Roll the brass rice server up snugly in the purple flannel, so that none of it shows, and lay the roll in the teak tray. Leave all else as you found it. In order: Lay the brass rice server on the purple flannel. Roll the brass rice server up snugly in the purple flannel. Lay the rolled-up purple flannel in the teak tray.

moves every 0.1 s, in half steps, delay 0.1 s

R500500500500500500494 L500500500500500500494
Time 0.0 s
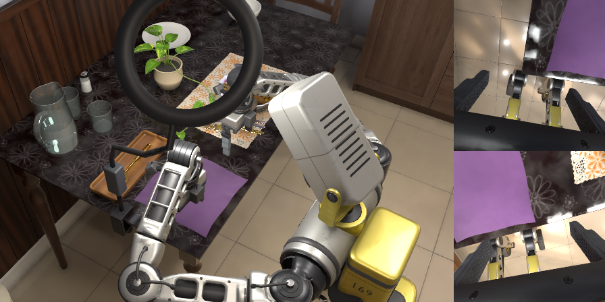C546 R515754507500600500554500584110e574730536 L482756441500600500554500584110e464732379

R486504501500508502500 L504504497
R465512499499520504489e487488497 L511512492500500500487e498498490
R440520498497534507500e480474492 L516518487500498500500e496490480
R422526500498546509488e473462487 L519520482500498500489e497488474
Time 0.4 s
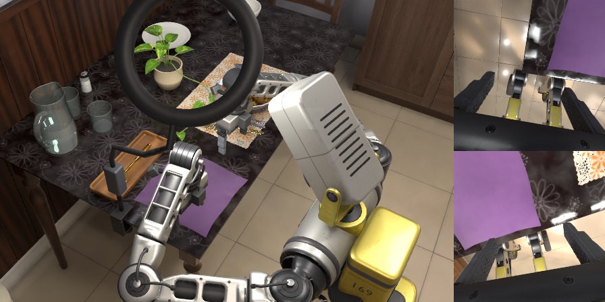C546 R510756507498600500562502578093e572730535 L484757440500600500554501584095e464732378

R409530503498554511500e459474480 L522524479500498500500e496486472
R400532503497558513487e448496474 L526528478500498500487e498484472
R396534501497560513500 L530532475500498500500e499484467
R396536499497560513488 L533536473500498498488e502484471
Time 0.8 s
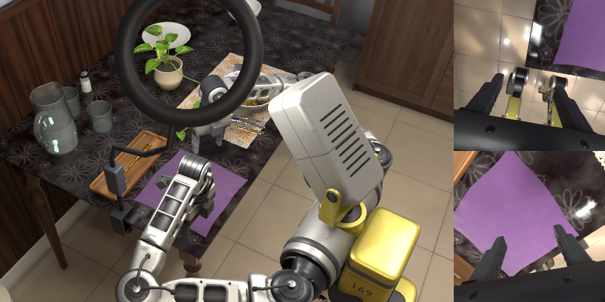C546 R490763507490600500588509547068e563725531 L489763436499600500553501585071e463729372

R396536499497560515500 L533536471502496498500
R396536501497560515488 L531534473500496498490
R396534501499560515500 L530532475
R398540499499560513491 L526530478500498500493
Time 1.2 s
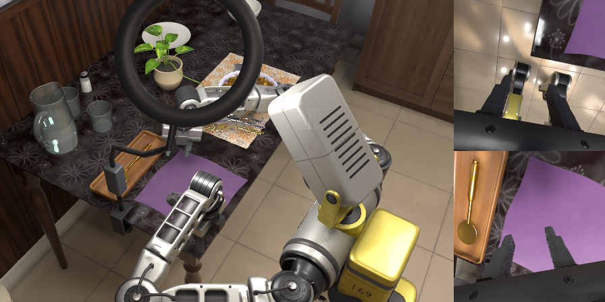C546 R468770507482598504598518504044e549728522 L496771430500600500551500586050e464728367

R404540500497556513500 L522526479
R414536500497550513495 L519522482500498500497
R431530500498542511500 L516518487
R447524499499532506500 L512512489
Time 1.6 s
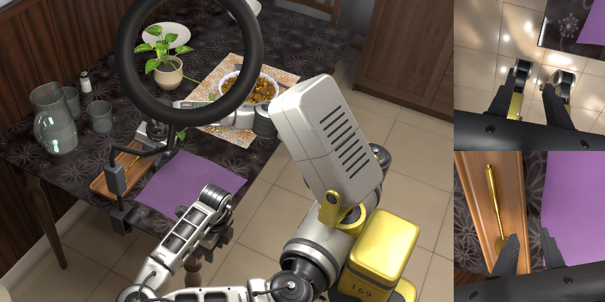C546 R449778507477597510591525466030e535730505 L500776425500600500550500587040e464731364

R469514500501520504500 L509508494
R487506499
hold
hold
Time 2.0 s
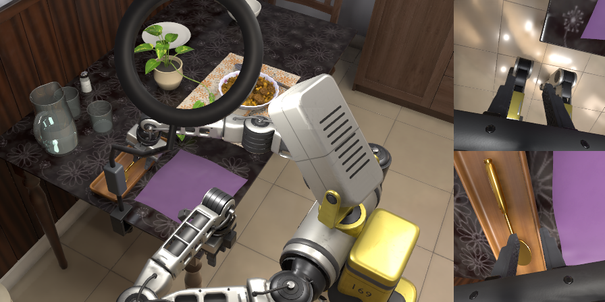C546 R443781508476596513585527455030e528731490 L502778424500600500550500587040e464732364

hold
R500500500 B505500500
B517500500
B528500500
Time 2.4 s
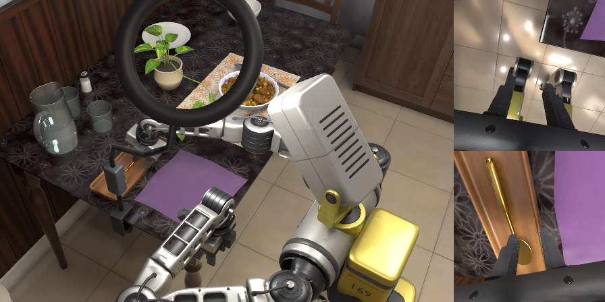C546 R442780508476596513585528455030e527731491 L501777425500600500550500587040e463732364

B530500500
B519500500
hold
hold
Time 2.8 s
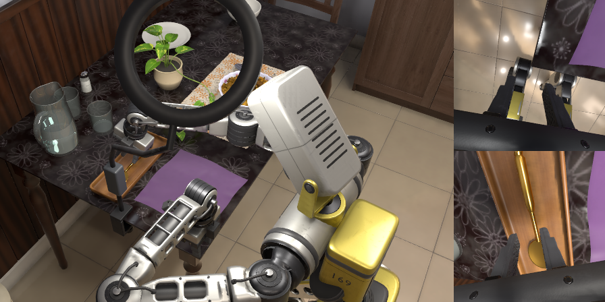C546 R433781514476596513585527455030e518731496 L492778431500600500550500587040e454732370

hold
hold
hold
R500504500500500500495
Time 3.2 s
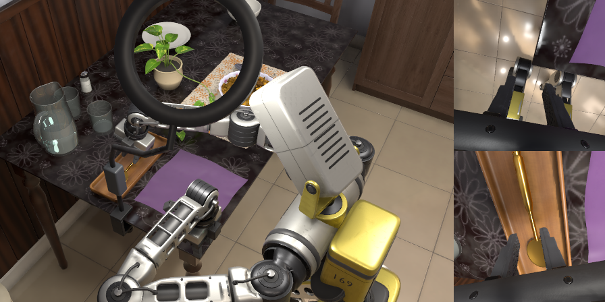C546 R434781513476596513585527455030e518731496 L493778430500600500550500587040e454732370

R498522502
R496540503500500500493
R496544503
R498536502500500502485
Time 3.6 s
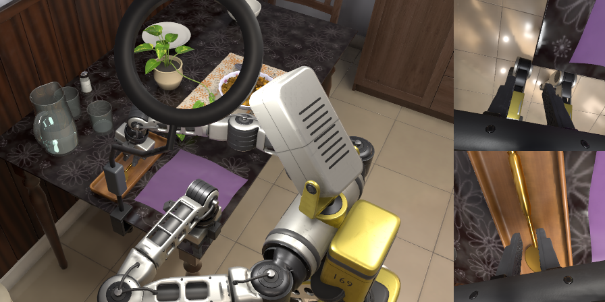C546 R433786514476596513585527455022e518733494 L493778430500600500550500587040e454732370

R498522502
R501512504
R500512502500502498495
hold
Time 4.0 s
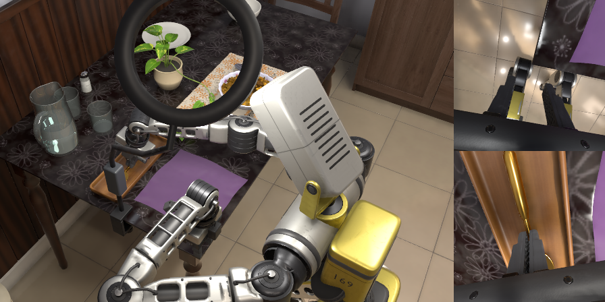C546 R433789514475596513585528455000e518735494 L493777430500600500550500587040e454732370

R500512500
hold
hold
R500504502498498500514
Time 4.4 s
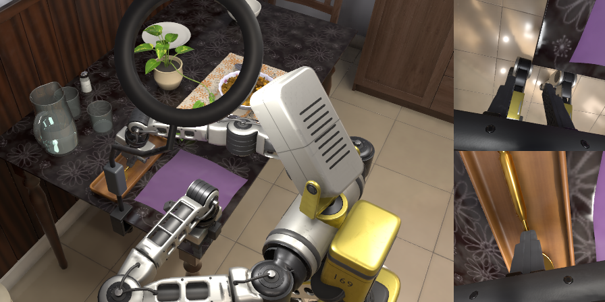C546 R433789514475596514585528455000e517735492 L493777430500600500550500587040e454732370

R501496504498496500519
Re494496483
R498496498500498500500e487492458
R498506498e484494444
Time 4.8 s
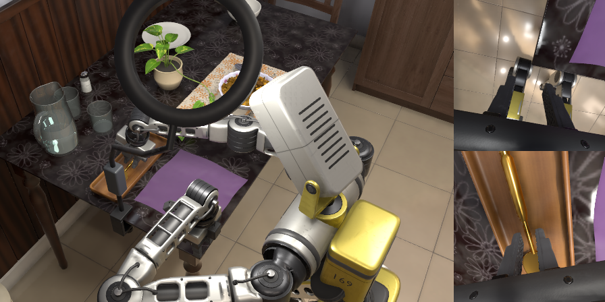C546 R433789515475596512585528456019e518735495 L493778430500600500550500587040e454732370

R502510498e491500467
R501510504e503508514
R500506500e510510539
Re509506533
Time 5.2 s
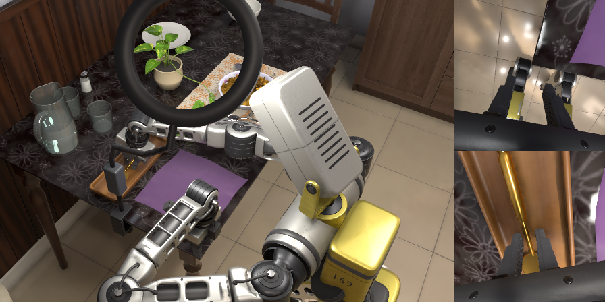C546 R433790514475596512586528456019e516735489 L493778430500600500550500587040e454732370

hold
hold
hold
R502502500500500500481
hold
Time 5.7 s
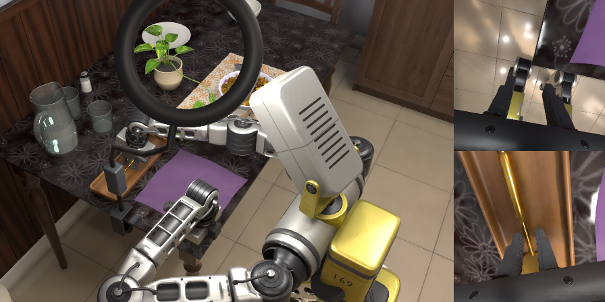C546 R433790514475596513586528456019e517735493 L493778430500600500550500587040e454732370

hold
R500504500
hold
hold
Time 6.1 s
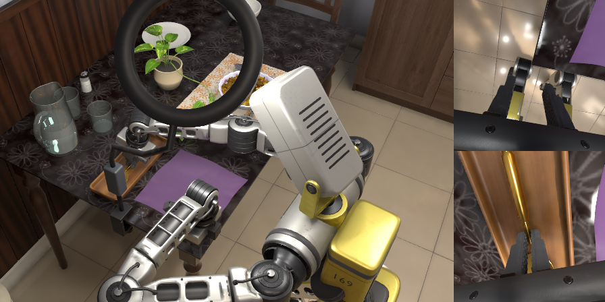C546 R433790514475596513586528457007e518735495 L493777430500600500550500587040e454732370

R498486500e490490473
R498468500e491480475
R503454495e506482529
R511452494
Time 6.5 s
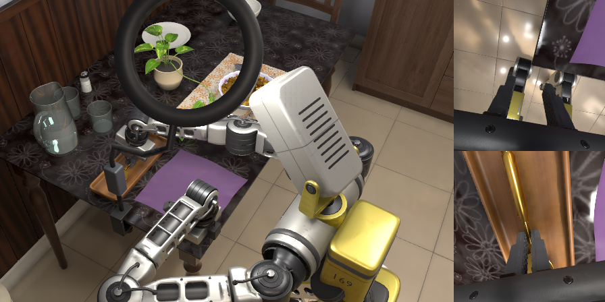C546 R433787514476596512586527456007e517734491 L492778430500600500550500587040e454732370

R517456492
R525460484e528482557
R531466481
R522482489
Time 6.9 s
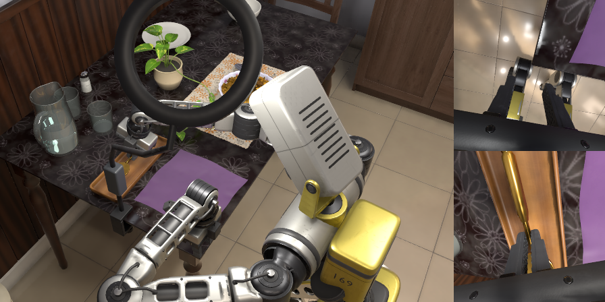C546 R436778512475596513585528457007e522731505 L492778430500600500550500587040e454732370

R507494496
hold
hold
R530500486
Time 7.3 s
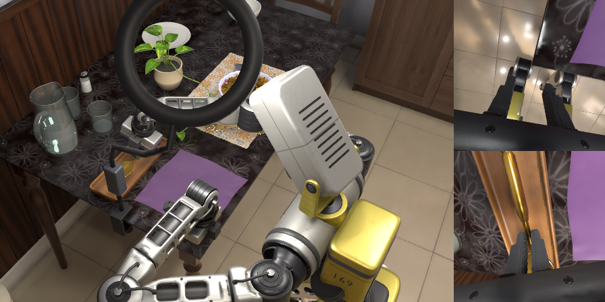C546 R439776511475596513586528456007e525730509 L493778430500600500550500587040e454732370

R561500471500502500500
R584502464
R595504457500502498500
R605504453500504498500
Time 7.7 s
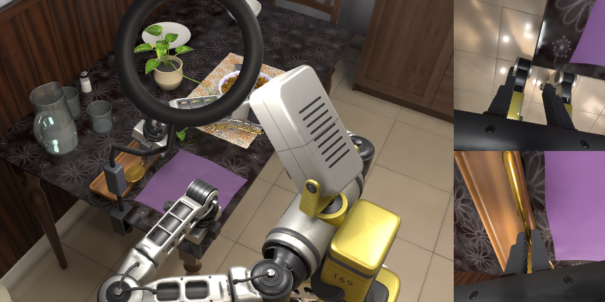C546 R450776506475596513585529456007e532731520 L493778430500600500550500587040e454732370

R612504450
R612510450500504498500
R608518451500504498500
R587538459
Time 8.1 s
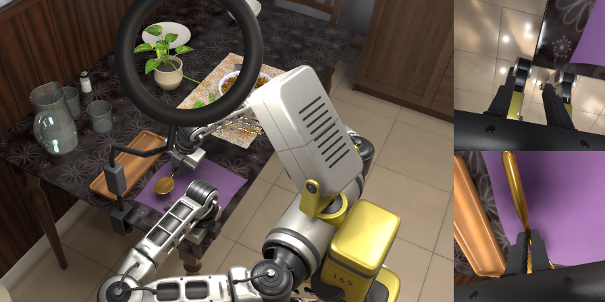C546 R473777495475596514584529454007e544732531 L493778430500600500550500587040e454732370

R562558473498502498500
R535560482
R518548490500500498515
R509528494
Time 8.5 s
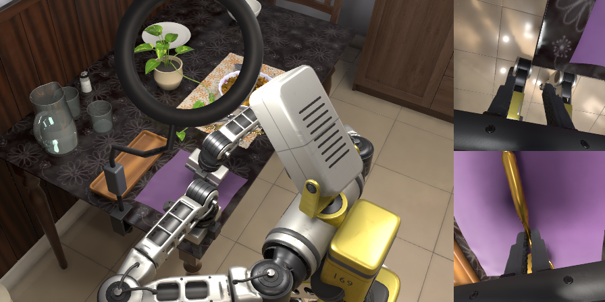C546 R487787489476596514583528452007e550738534 L493778430500600500550500587040e454732370

hold
hold
hold
hold
R500478502 L502504510
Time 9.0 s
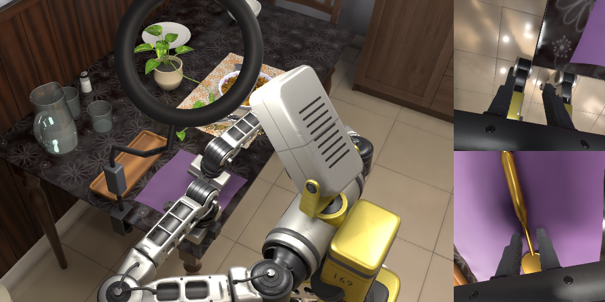C546 R489791488476596514584527452022e550740534 L493778430500600500550500587040e454732370

R505456505500496500505 L503506522
R519452510501478496500 L504508530
R532462516502456491500 L503510534
R543478520504438489500 L504512540
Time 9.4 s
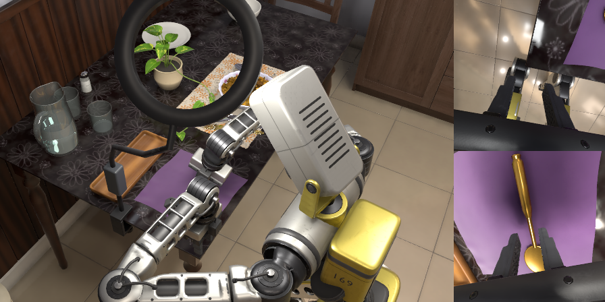C546 R490784489476596512587527458027e552736536 L493779434500600500550500587040e454733374

R550490524503428487505 L505514544500500500503
R554498525503424485500 L506514548
R555498527505422485500 L506514550502500500496
R557500527505422485500 L506514546
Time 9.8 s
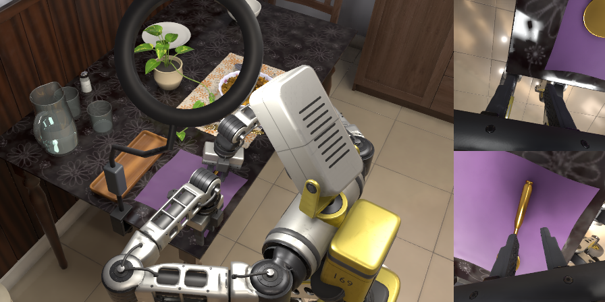C546 R501781494481598504598518507032e563734541 L494782444500600499550501587043e454734384

R554500525505424485504 L505512542
R550508516503424483500 L504510536
R547514509503424485500 L502508530
R541522500503432487500e513502501 L501506524
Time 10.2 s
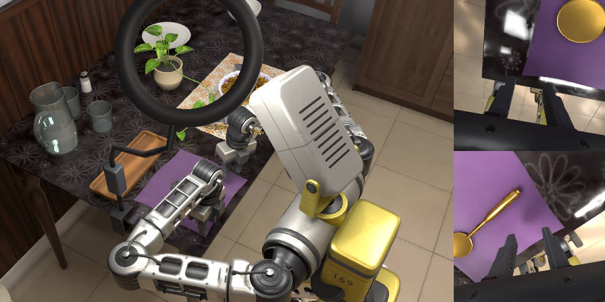C546 R512781499492600499580507560036e573733544 L495784453500600500550500587039e456736393

R531524493504446489500 L502504518
R517516492503468493500
R505506497502488498505 L500502502
hold
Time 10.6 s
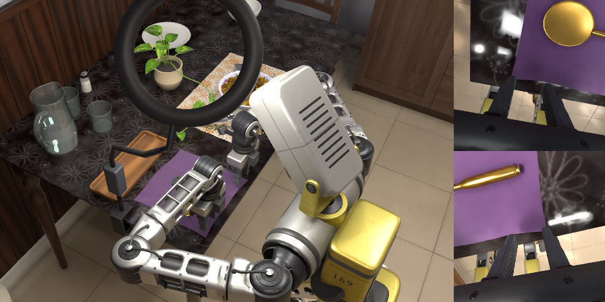C546 R519785499499600500550500587036e575734544 L495785457500600500550500587039e456736396

L500500500
R500500500500502500497
hold
hold
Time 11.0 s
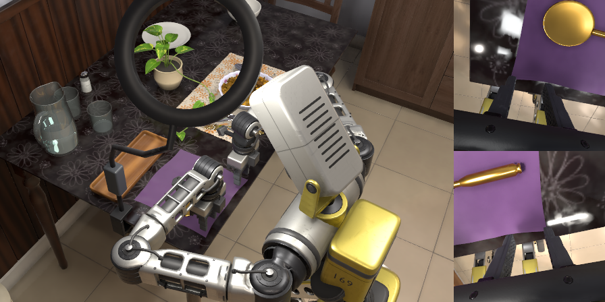C546 R519785499500600500550500587040e575734544 L495785457500600500550500587039e456736396

hold
R500516500 L500516500
R502532498 L500534498
R502536498 L500538498
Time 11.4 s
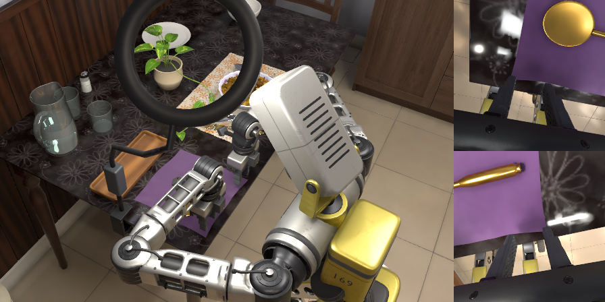C546 R519787499500600500550500587038e575735544 L495786457500600500550500587039e456737396

R502530498 L500528498
R500516500 L500516500
R500506500500500500481 L500506502500500500480
R495504495 L502504508
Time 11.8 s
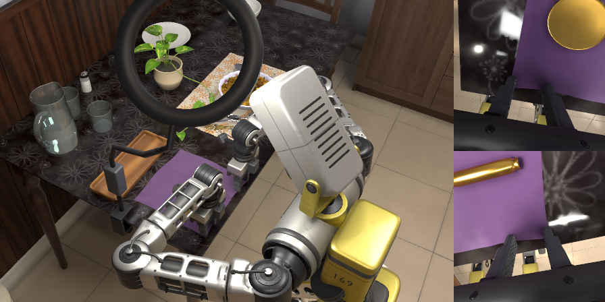C546 R520792498500600500550500587038e575738544 L495792456500600500550500587039e457740395

R489502488500500498490 L505504515500500500490
R487502484500500498490 L506504519500500500491
R487502486500500500494 L506504519500500500490
R492502491 L504504511500500500493
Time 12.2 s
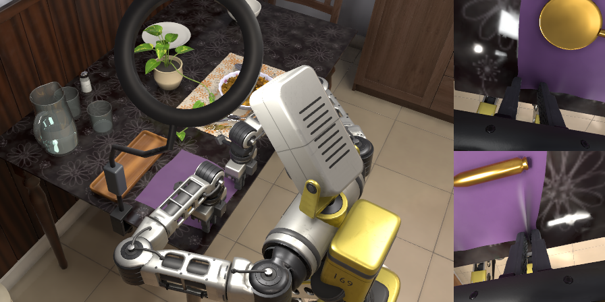C546 R518792496500600500550500587008e572738544 L496792459500600500550500587013e457740398

L503504505500500500495
hold
L500504500
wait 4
R521494494 L522494495
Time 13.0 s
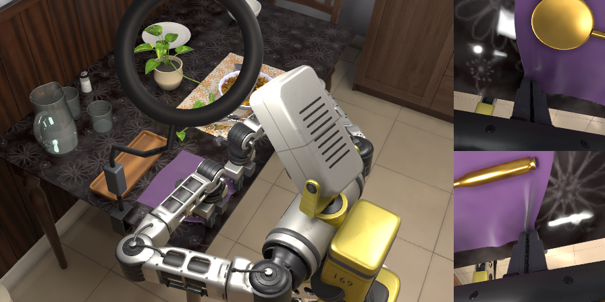C546 R517792495500600501550500587002e570738543 L497792461499600500549500587002e458740400

R543484489 L543486491500500498500
R551476489497500496500 L553478489499500496495
R544474495494500491500 L545474492496500493500
R513468505490500482500 L511468504490500482500
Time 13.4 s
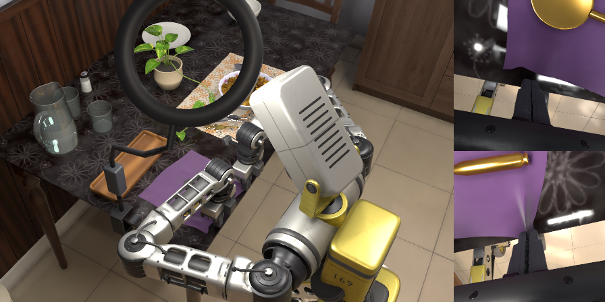C546 R524790493501600500550500587002e575737544 L504790459501600500549500587000e459739402

R477464517486500474500 L477462517484500473500
R454472524484500471500e453486491 L454472526484500471500
R447486530482500471500 L449486529484500471500
R447504530482500471500 L449504529484500471500
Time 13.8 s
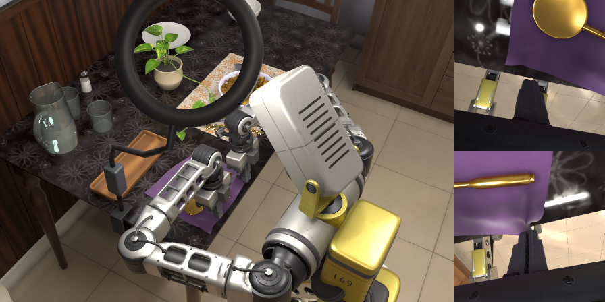C546 R521783496517598490550500587002e570734544 L501783462518598490549500587000e459739403

R450520527484500473500 L450520527484500473500
R460526523487500476500e446506479 L460526523487502476500
R471524518490500482500e458494484 L471524516490500484500e510506520
R484512510e477492488 L484514510494500491500e505494515
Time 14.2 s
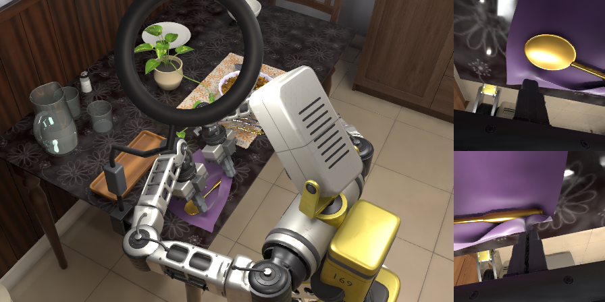C546 R511786502537590478550500587002e558736539 L491785468537590479550500587000e461742408

R495504503
L500500500
hold
L502500498501498504514
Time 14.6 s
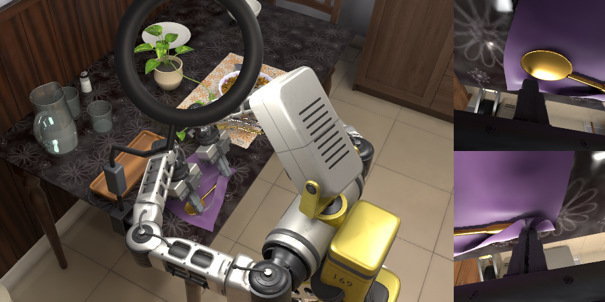C546 R509787504541588476550500587002e555735538 L489787469541588476550500587000e462742410

L509498492507492515511
L514494487512486528514
L517492482516482536500
L519492482516482536523
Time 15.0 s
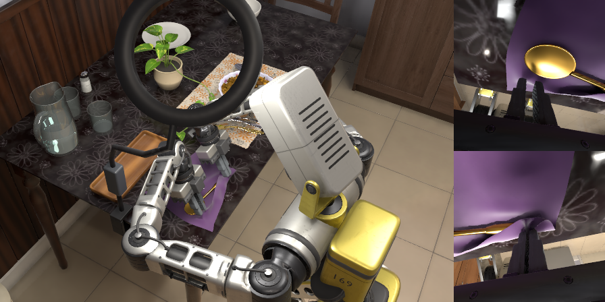C546 R509787504540588477550500587002e555735538 L491787467532593483545501589011e460740406

L519494482516482536500
L519500484513484534504
L519514486511488524500
L518528488507492515500
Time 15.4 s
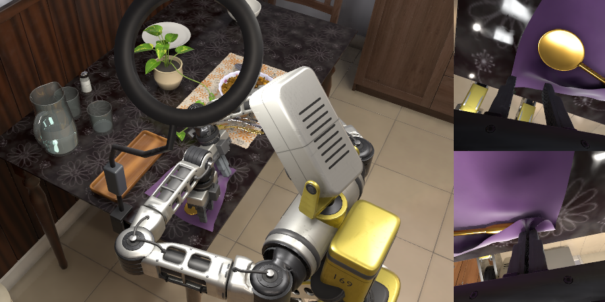C546 R509787504540588477550500587002e555735538 L495786463507600497532501595038e458735401

L512532491
L509530496500498502500
L504518499
L502506502500500500481
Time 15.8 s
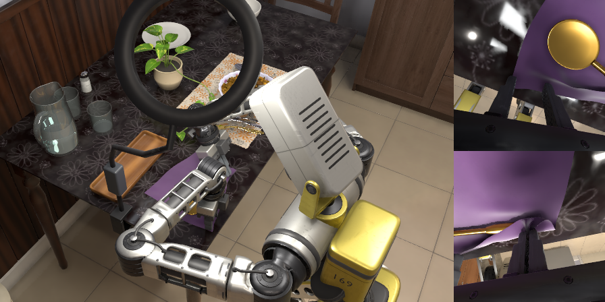C546 R509787504540588477550500587002e555735538 L498792461500600500529500596038e458737401

L502504508
L501504516500500500490
L500504520500500500490
L500504520500500500490
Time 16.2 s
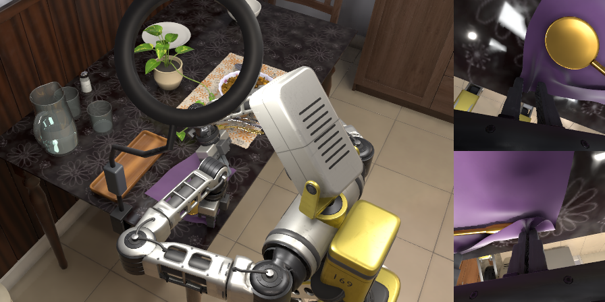C546 R509787503540589477550500587002e555735538 L498792463500600500528500596024e458737403

L501504512500500500490
L499504506500500500490
hold
hold
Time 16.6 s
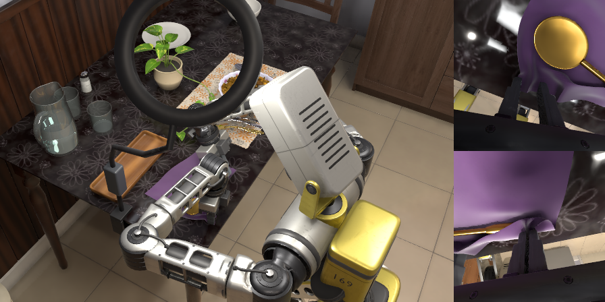C546 R509787503540589477550500587002e555735538 L498792466500600500528500596024e459737405

L500504500500502498493
L500504500500502498493
L498504500500500500495
hold
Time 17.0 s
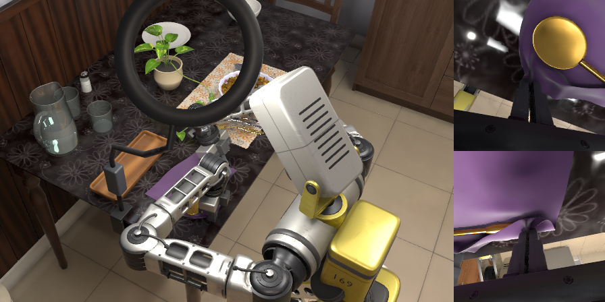C546 R509787503540588477550500587002e555735538 L498792466500600500529500596005e459737405

hold
R498500500500502498500 L503484495498502498500
R498500500500506498500 L507466494497504495500
R498500502500506500500 L502456498493512487500
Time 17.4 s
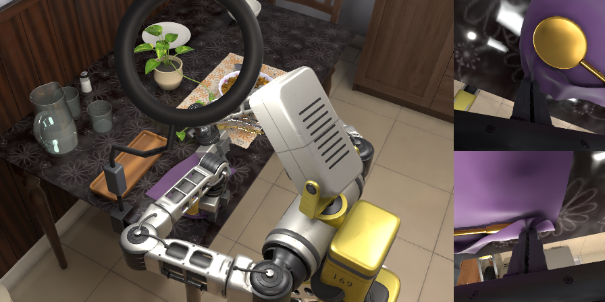C546 R509787504541588476550500586002e555735538 L499791466500600500529500596002e459736405

R498500502500506502500 L490456502490518480500
R496500503500508500500 L475468509487520476500
R498500500500508500500 L464482516487520476500
R498502500500506500500 L459494521487520476500
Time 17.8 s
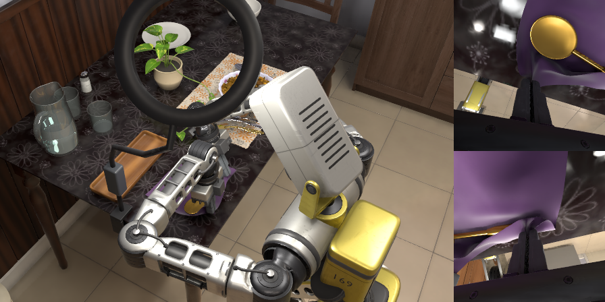C546 R508787504539588474555500584002e556735538 L497783466513599492540502592002e459734405

R498500502500506500500 L457504521489520476500
R498500502500508500500 L459516521489522478500
R498500502500508500500 L463524520489522478500e520508537
R498500500500506500500 L469524519490518482500e521496543
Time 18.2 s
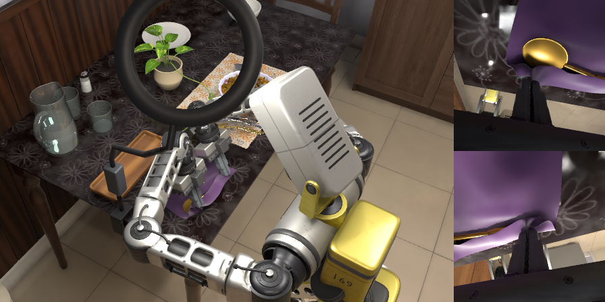C546 R508787504538588472559500581002e557735539 L488783470529594480554502584002e462737410

R498500500500506500500 L475522516491514486500e522498538
L486512509
L494504501500502498500
R500502500 L498502498
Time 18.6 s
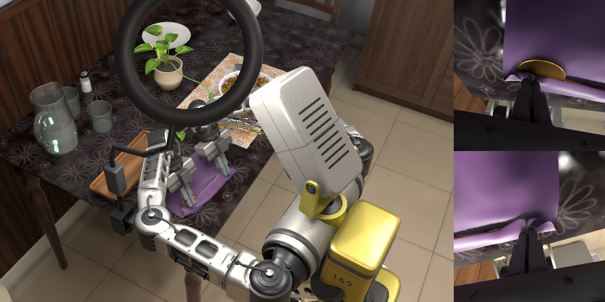C546 R508787505537588471563500578002e557735539 L483787474537588470562500578002e466737418

hold
hold
hold
R506500507500500500517 L495500495500500500517
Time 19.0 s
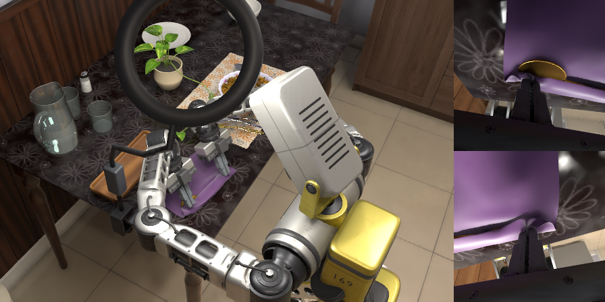C546 R508787505537588471562500578002e557735539 L482787474537588471562500578002e466737417

R511500514500500500536 L489500488500500500536e492490491
R513500516 L488500484
R511500514 L491500486
R506498509 L494500491
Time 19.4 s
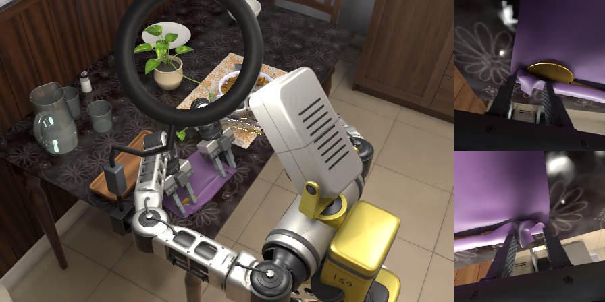C546 R510787507537588471563500578038e559735540 L481787471537588471562500578038e464736415

R499500506 L494500499500500502500
R486496513505500505500 L482496510506500507500
R471490527511500512500 L468490521511500512500
R457478540514500519500 L454478532514500518500
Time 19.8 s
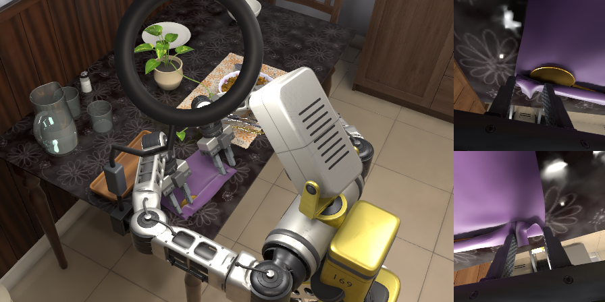C546 R508787510534590473562500578038e560735540 L477787472534590473562500578038e464735414

R449472548519500525500 L443470541517500523500
R435474552522500528500 L435472550522500528500
R428480554522500528500e482474492 L432482557523500530500
R431490549522500526500 L438492554520500526500
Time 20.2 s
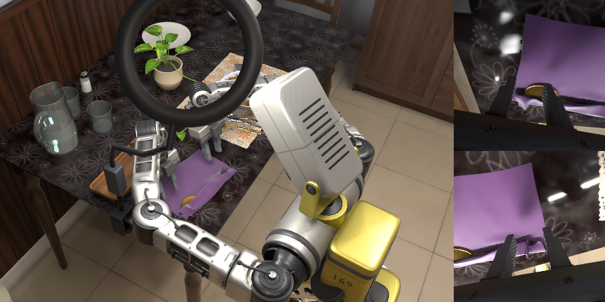C546 R496781520517598486562500578038e558731539 L465781481517598487562500578038e465730417

R439496541519500523500 L447496548519500523500
R454500532514500518500 L459498537516500517500
R466500523511500512500 L471500527511500512500
R482500512506500507500 L485500515506500507500
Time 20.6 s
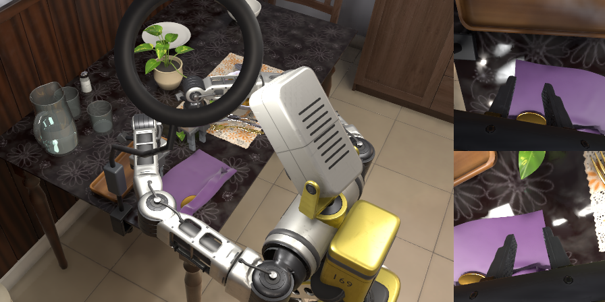C546 R484780529502600498563500578038e555728538 L454780491502600499562500578038e468727420

hold
L500500500500500502500
hold
hold
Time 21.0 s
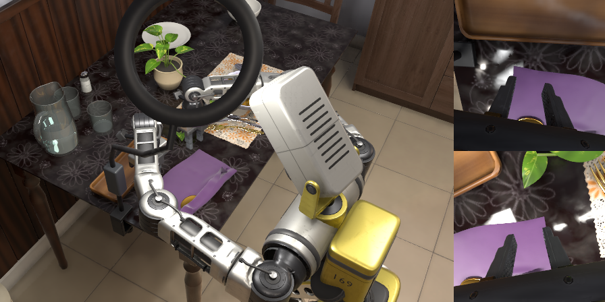C546 R483780530500600500562500578038e554728537 L453780492500600500562500578038e468727421

R500518500 L498518500
R500536500 L498536500
R500544500 L500546500
R500542500 L500542500
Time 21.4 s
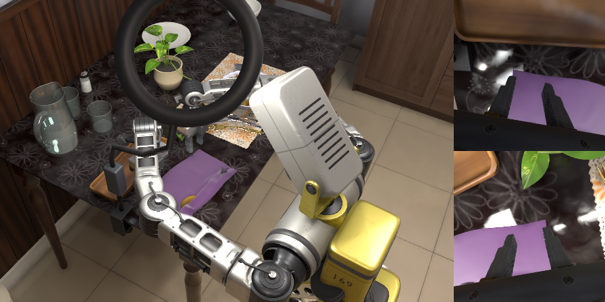C546 R483785530500600500562500578038e554730537 L453785492500600500562500578038e468729421

R500538500 L500538500
R500530500 L498530500
R500518500 L500518500
R500506498500498500481 L502504500500500500481
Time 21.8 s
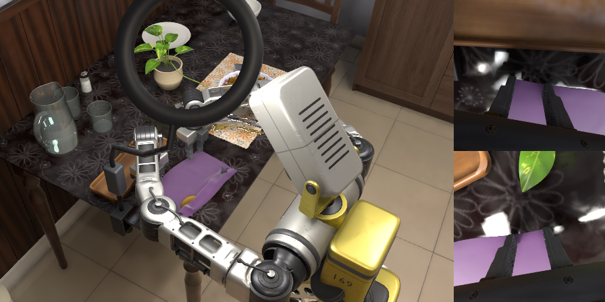C546 R483792530500600500562500578038e554733537 L453792492500600500562500578038e468733421

R496502493 L507504505
R493502485500500500490 L512504510500500500490
R490502482500500500490 L517504513500500500490
R492502481500500500493 L517504513500500498491
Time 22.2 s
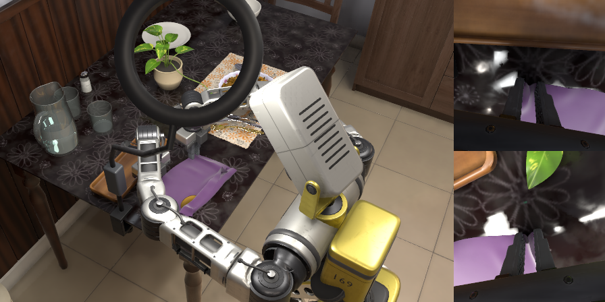C546 R482792527500600500562500578009e553734537 L454792493499600500562500578008e469733422

R496502489 L512504508
R497502496500500500495 L505504503500500500495
L502504502
hold
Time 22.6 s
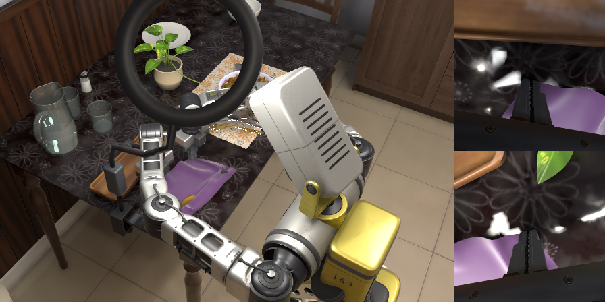C546 R481792526500600500562500578002e552734536 L456792494500600500562500578002e470733424

hold
R509484494500500502500 L507486496502500502500
R518464488503500505500 L517466492505500503500
R527446482506500507500 L521448485505500505500
R534444477508500507500 L528446480506500507500
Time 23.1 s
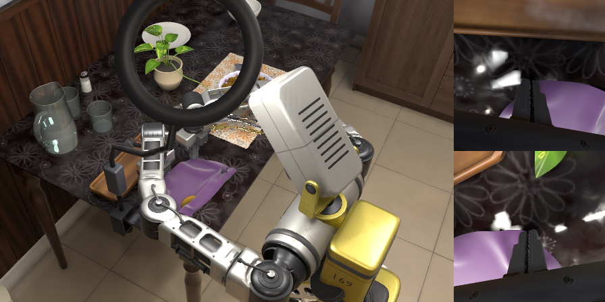C546 R483789524498600501562500579002e554732537 L457789494498600502562500578002e468731421

R539448469508500507500 L535450474506500507500
R544456464506500507500 L540456469506500507500
R547464461506500507500 L544462464506500507500
R549470459506500507500 L545470460508500507500
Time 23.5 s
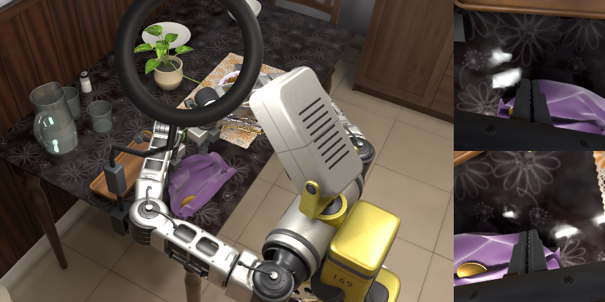C546 R491778518492599507562500578002e562727541 L465778488492599506562500578002e463724413

R552482454506500507500 L546480458508500507500
R554496454506500507500 L549492459506500507500
R554510456506500507500e521496504 L551504459506500507500
R552518456507500505500e517494505 L549518459506500507500
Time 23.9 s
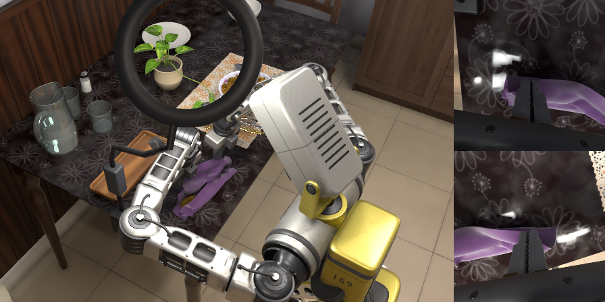C546 R502774508486598511562500578002e569725543 L475774479486598512562499578002e460721404

R550526457507500505500 L547528460505500505500
R546534458506500507500 L543536462505500505500
R541542463506500507500 L536542468506500507500
R536546468506500507500 L529546473506500507500
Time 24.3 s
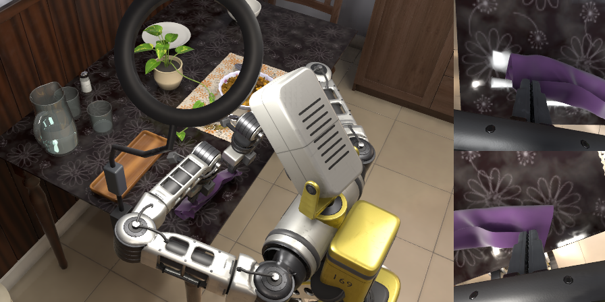C546 R513779499481597517562499578002e572726544 L485779471481597517562499578002e458722400

R528542476503500505500 L523542483505500505500
R519532484503500504500 L516534488503500504500
R509518492 L507518494
L502506498
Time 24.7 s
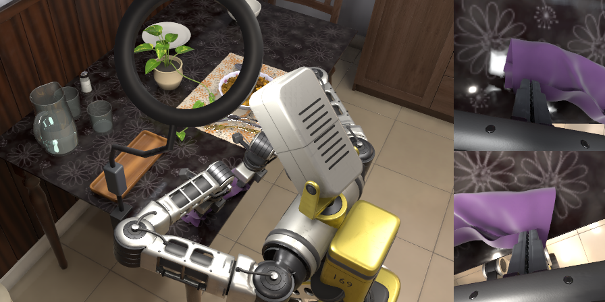C546 R519788494477595520562499578002e570730544 L490788467477595520562499578002e458725400

hold
R500500500
R502500502500500500517 L500500498500500500517
R507500505 L494500493
R512500510500500500533 L488500490500500500536
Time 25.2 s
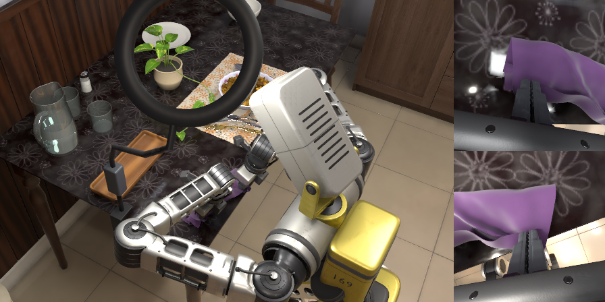C546 R520788493477595520562499578005e570730544 L490789466477595520562499578002e458726400

R513500514 L485500489
R513500514 L487500488
R508500509 L492500491
R506500501500500498505
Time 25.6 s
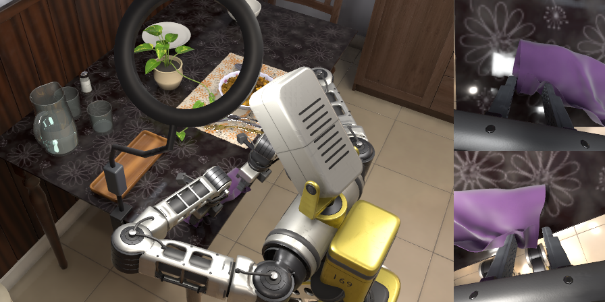C546 R522788496477595520562499578038e575731545 L488789464477595520562499578038e457726396

R514494487490502490500 L504500491495500497500
R524486477478508484505 L511498483490500492500
R521474481479528488500 L514490479485500487500
R508464490487548495504 L512480477485500485500
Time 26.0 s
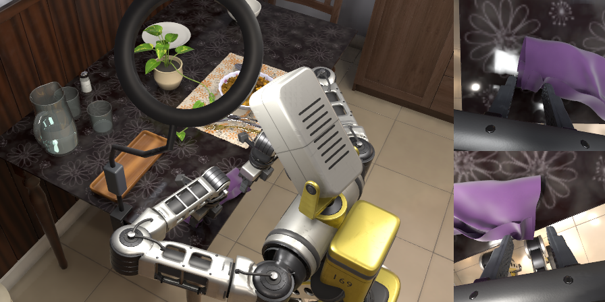C546 R525787494483598513564501577048e577730545 L488788461480596517562500578038e456726395

R495460495493556497500 L502468481489500488500
R485462497494558499504e474474491 L495460485492500491500
R474472493494558499500e465478491 L495462475494500493500
R463484489494558499504e457484489 L500472459494500493500
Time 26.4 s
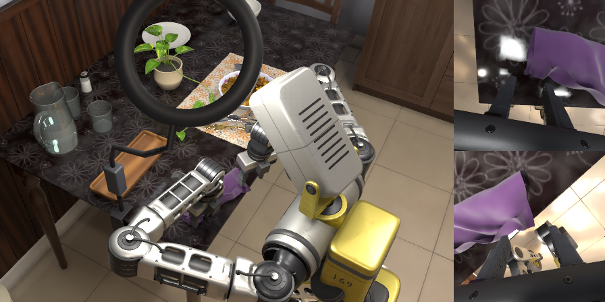C546 R525779492490599510589504546056e574726544 L489782457488599508562501578038e456723393

R456494485494558499500 L503486448494500493500
R452496484494560499505 L506494443494500493500
R449496482494560499500 L508498443494500493500
R449498482494558499504 L509498447497500495500e498496453
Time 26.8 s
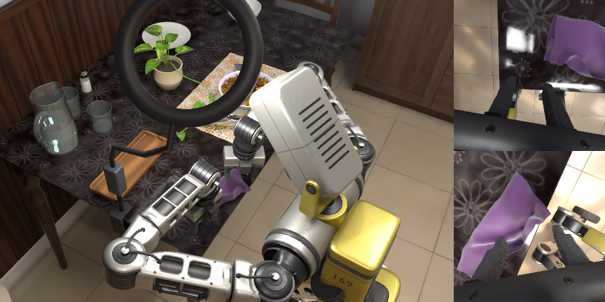C546 R516777489495600509600504503065e563724541 L490778447493600504562501578038e455722383

R449498482492558502500 L506498452497500495500e501496457
R452498484492560502504 L505500456495500495500
R454502487494560499500 L505500464
R458508495494556499504 L506498468497500496500
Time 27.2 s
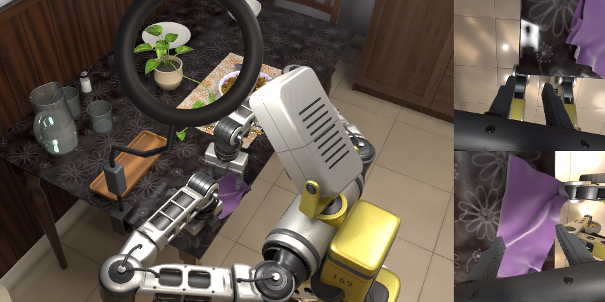C546 R505776485499600505591503459073e554723537 L491778436498600502562500578038e455721374

R466516505494552501500 L505498474497500496500
R476520511496544501500 L503500483
R488514509498526500500 L500500492
R496504503
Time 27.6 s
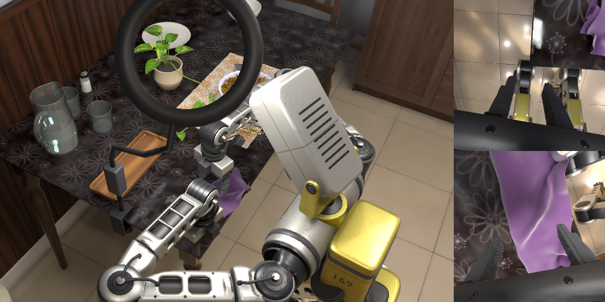C546 R498779486500600501569500428077e550725535 L492778431499600500562500578038e455722369

hold
hold
R497514505500488500503
R494530509500478500495
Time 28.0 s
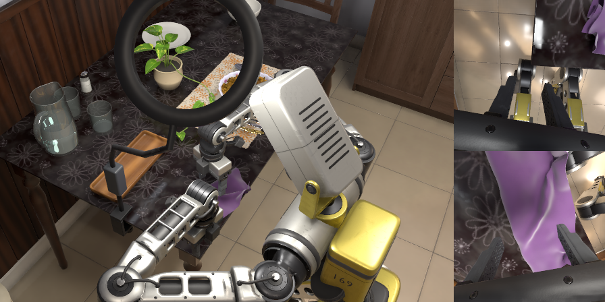C546 R497779486500600500566500425077e550726535 L492777430499600500562500578038e455722368

R494542509500484500500
R495544505500494500491
R498540500500498500500
R500530500500498500472
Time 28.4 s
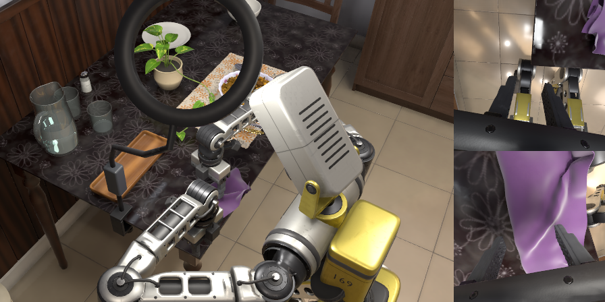C546 R496787488500600500574500432071e550730535 L492777430499600500562500578038e455722368

R500516500
R500506500500500500490
R500504500500502500490
R500504500500500500490
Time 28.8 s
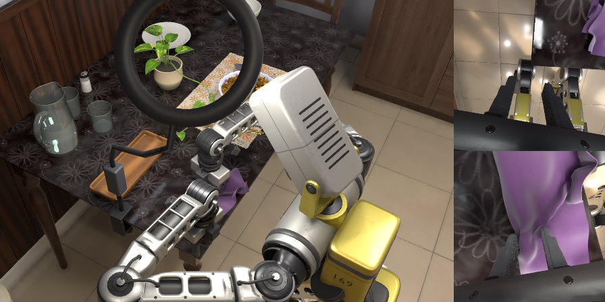C546 R496792488500600500574500433033e550732535 L492777430499600500562500578038e455722368

R500502500500500500490
R500502500500500500490 L500500500500500498500
R500500500500500500490
R500502500500500500493
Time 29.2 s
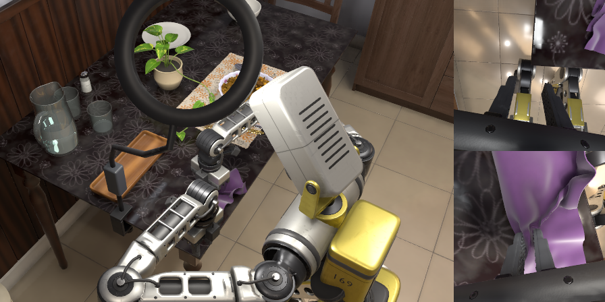C546 R496792488500600500574500433014e550732535 L492777430500600500563500578038e455722368

R500502500500500500493
R500502500500500500495
R500502502500500500495
R500502502500500500495
R500502500
R500490500
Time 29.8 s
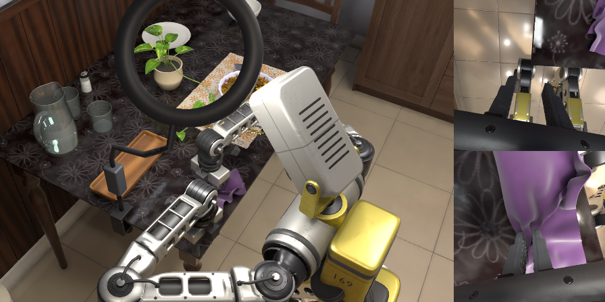C546 R496792488500600500574500433010e550732535 L492777430500600500562500578038e455722368

R500474500
R498454500
R496440503
R491432508e502458498
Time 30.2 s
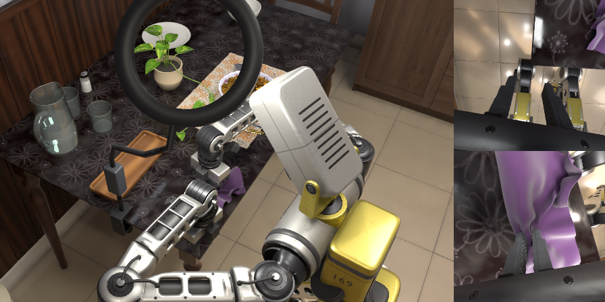C546 R496787488500600500574500433010e550730535 L492778430500600500562500578038e455722368

R482428514e499460496
R477436517e497470495
R475448519
R481466514
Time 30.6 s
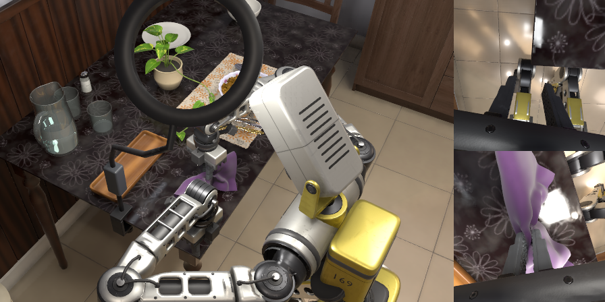C546 R493772490500600500574500433010e550722534 L492777430500600500562500578038e455722368

R491484506
hold
hold
hold
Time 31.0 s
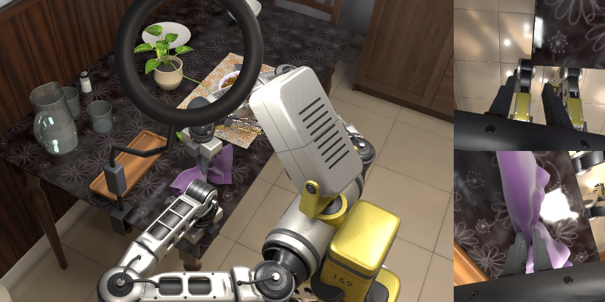C546 R490768492500600500574500433010e549720533 L492777430500600500562500578038e455722368

hold
R470500512503498505500
R440500525506494511500
R421500531509490514500
R409500535512490516500
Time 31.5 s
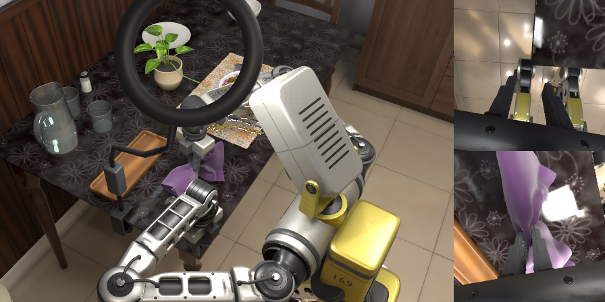C546 R482768496496600503576505435010e546720532 L492777430500600500562500578038e455722368

R404500539512490518500
R404500539512490518500
R404500541512488518500
R402500539512488518500
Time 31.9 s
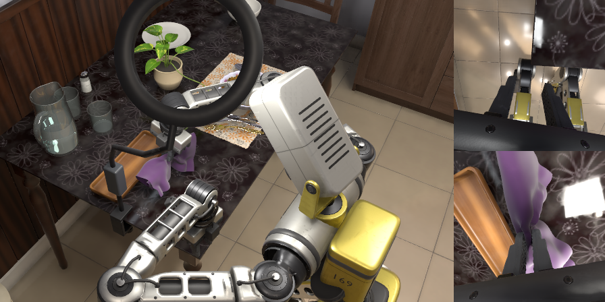C546 R461768504483598511579520442010e539721525 L492777430500600500562500578038e455722368

R402500539512490518500
R404498539512490518500
R406498538512490518500
R407500536512490520500
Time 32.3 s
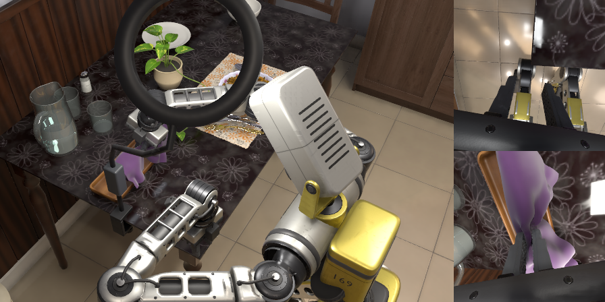C546 R441768513470594517580534451010e529722515 L492777430500600500562500578038e455722368

R414512537516492525500
R423528535519494531500
R457552521
R494568501500498502500
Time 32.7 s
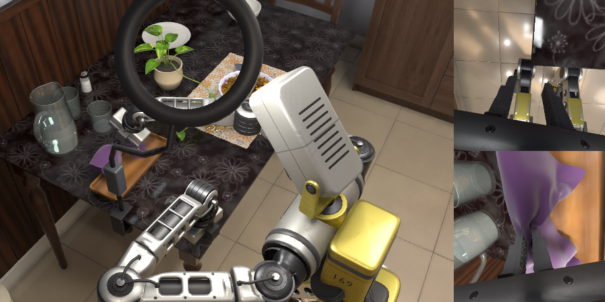C546 R424773520454585525575553460010e522727504 L492777430500600500562500578038e455722368

R518562488493500485500
R529544484486500474500
R532532479484500471500
R535530480487500476500
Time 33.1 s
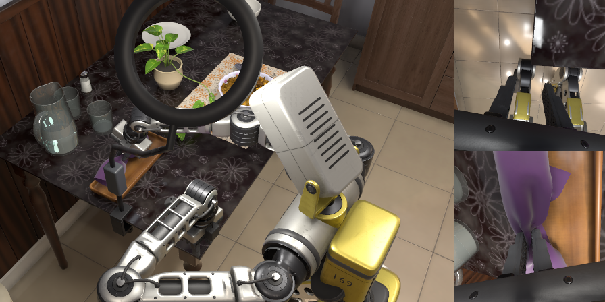C546 R428785518465592519581540457010e519733499 L492777430500600500562500578038e455722368

R531528481490500482500
R521518494494500489500
hold
hold
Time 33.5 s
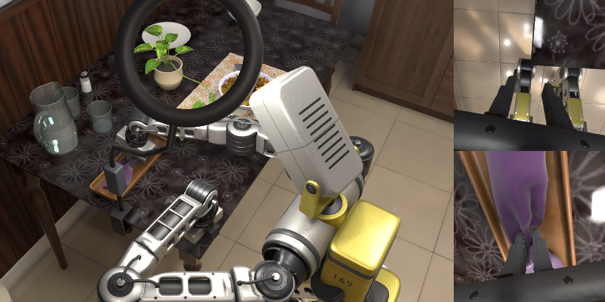C546 R433790515476596513585528455010e517734492 L492777430500600500562500578038e455722368

hold
R500500500500500500518
hold
hold
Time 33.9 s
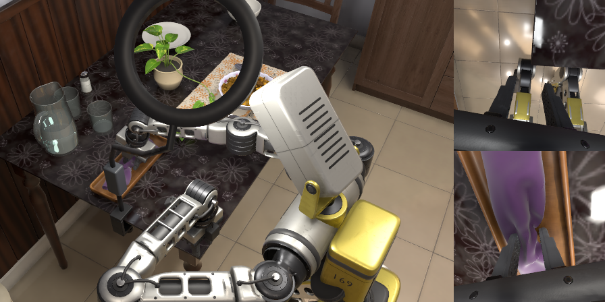C546 R433790515476596513585527454028e517734492 L492778430500600500562500578038e455722368

R500496500502500500503
R502476498
R511454494500500500507
R529438492498500498500
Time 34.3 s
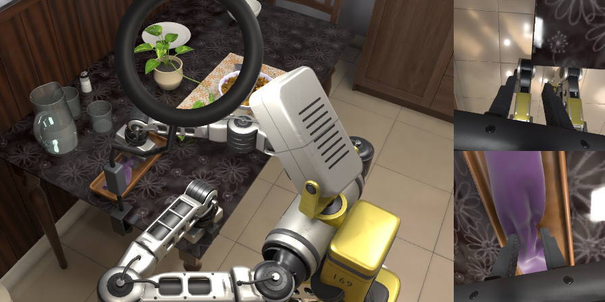C546 R433786514476596513585528455039e518733494 L492778430500600500562500578038e455722368

R546432486497500495507
R567436480494500489500
R585446476490500484507
R595452476490500480500
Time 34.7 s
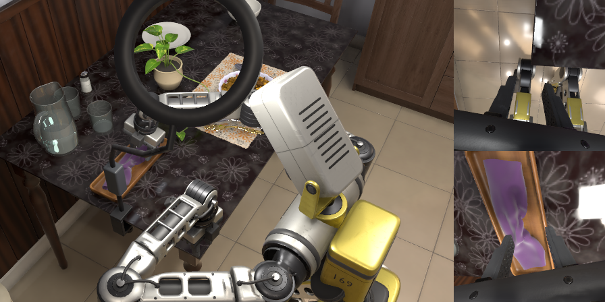C546 R445773511481598511586522454053e526726511 L492777430500600500562500578038e455722368

R597456475490500480505
R591458477490500482500
R583464478490500484503
R566472482491500486500
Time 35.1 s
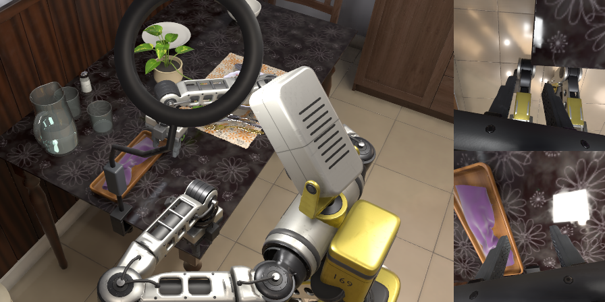C546 R465763506494600504588508453060e536721523 L492777430500600500562500578038e455722368

R549478488494500489500
R527488492496500493500
hold
hold
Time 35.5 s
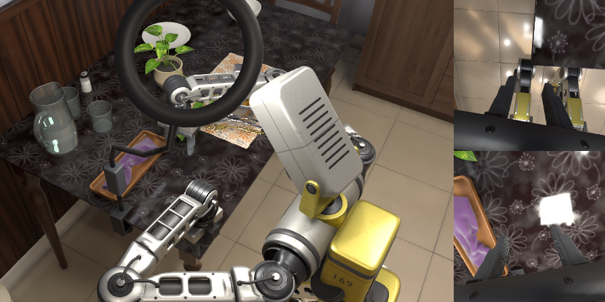C546 R474760504500600500588500453060e540719527 L492777430500600500562500578038e455722368

hold
hold
hold
hold
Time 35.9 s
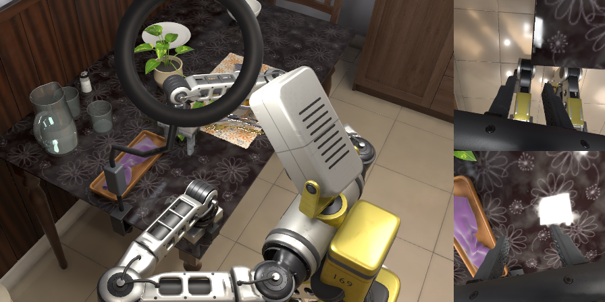C546 R474760504500600500588500453060e540719527 L492777430500600500562500578038e455722368

hold
hold
hold
hold
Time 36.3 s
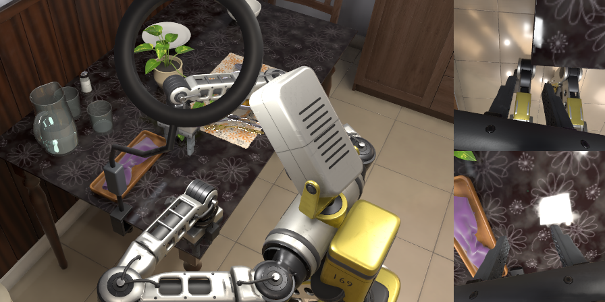C546 R474760503500600500588500453060e540719527 L492777430500600500562500578038e455722368

done
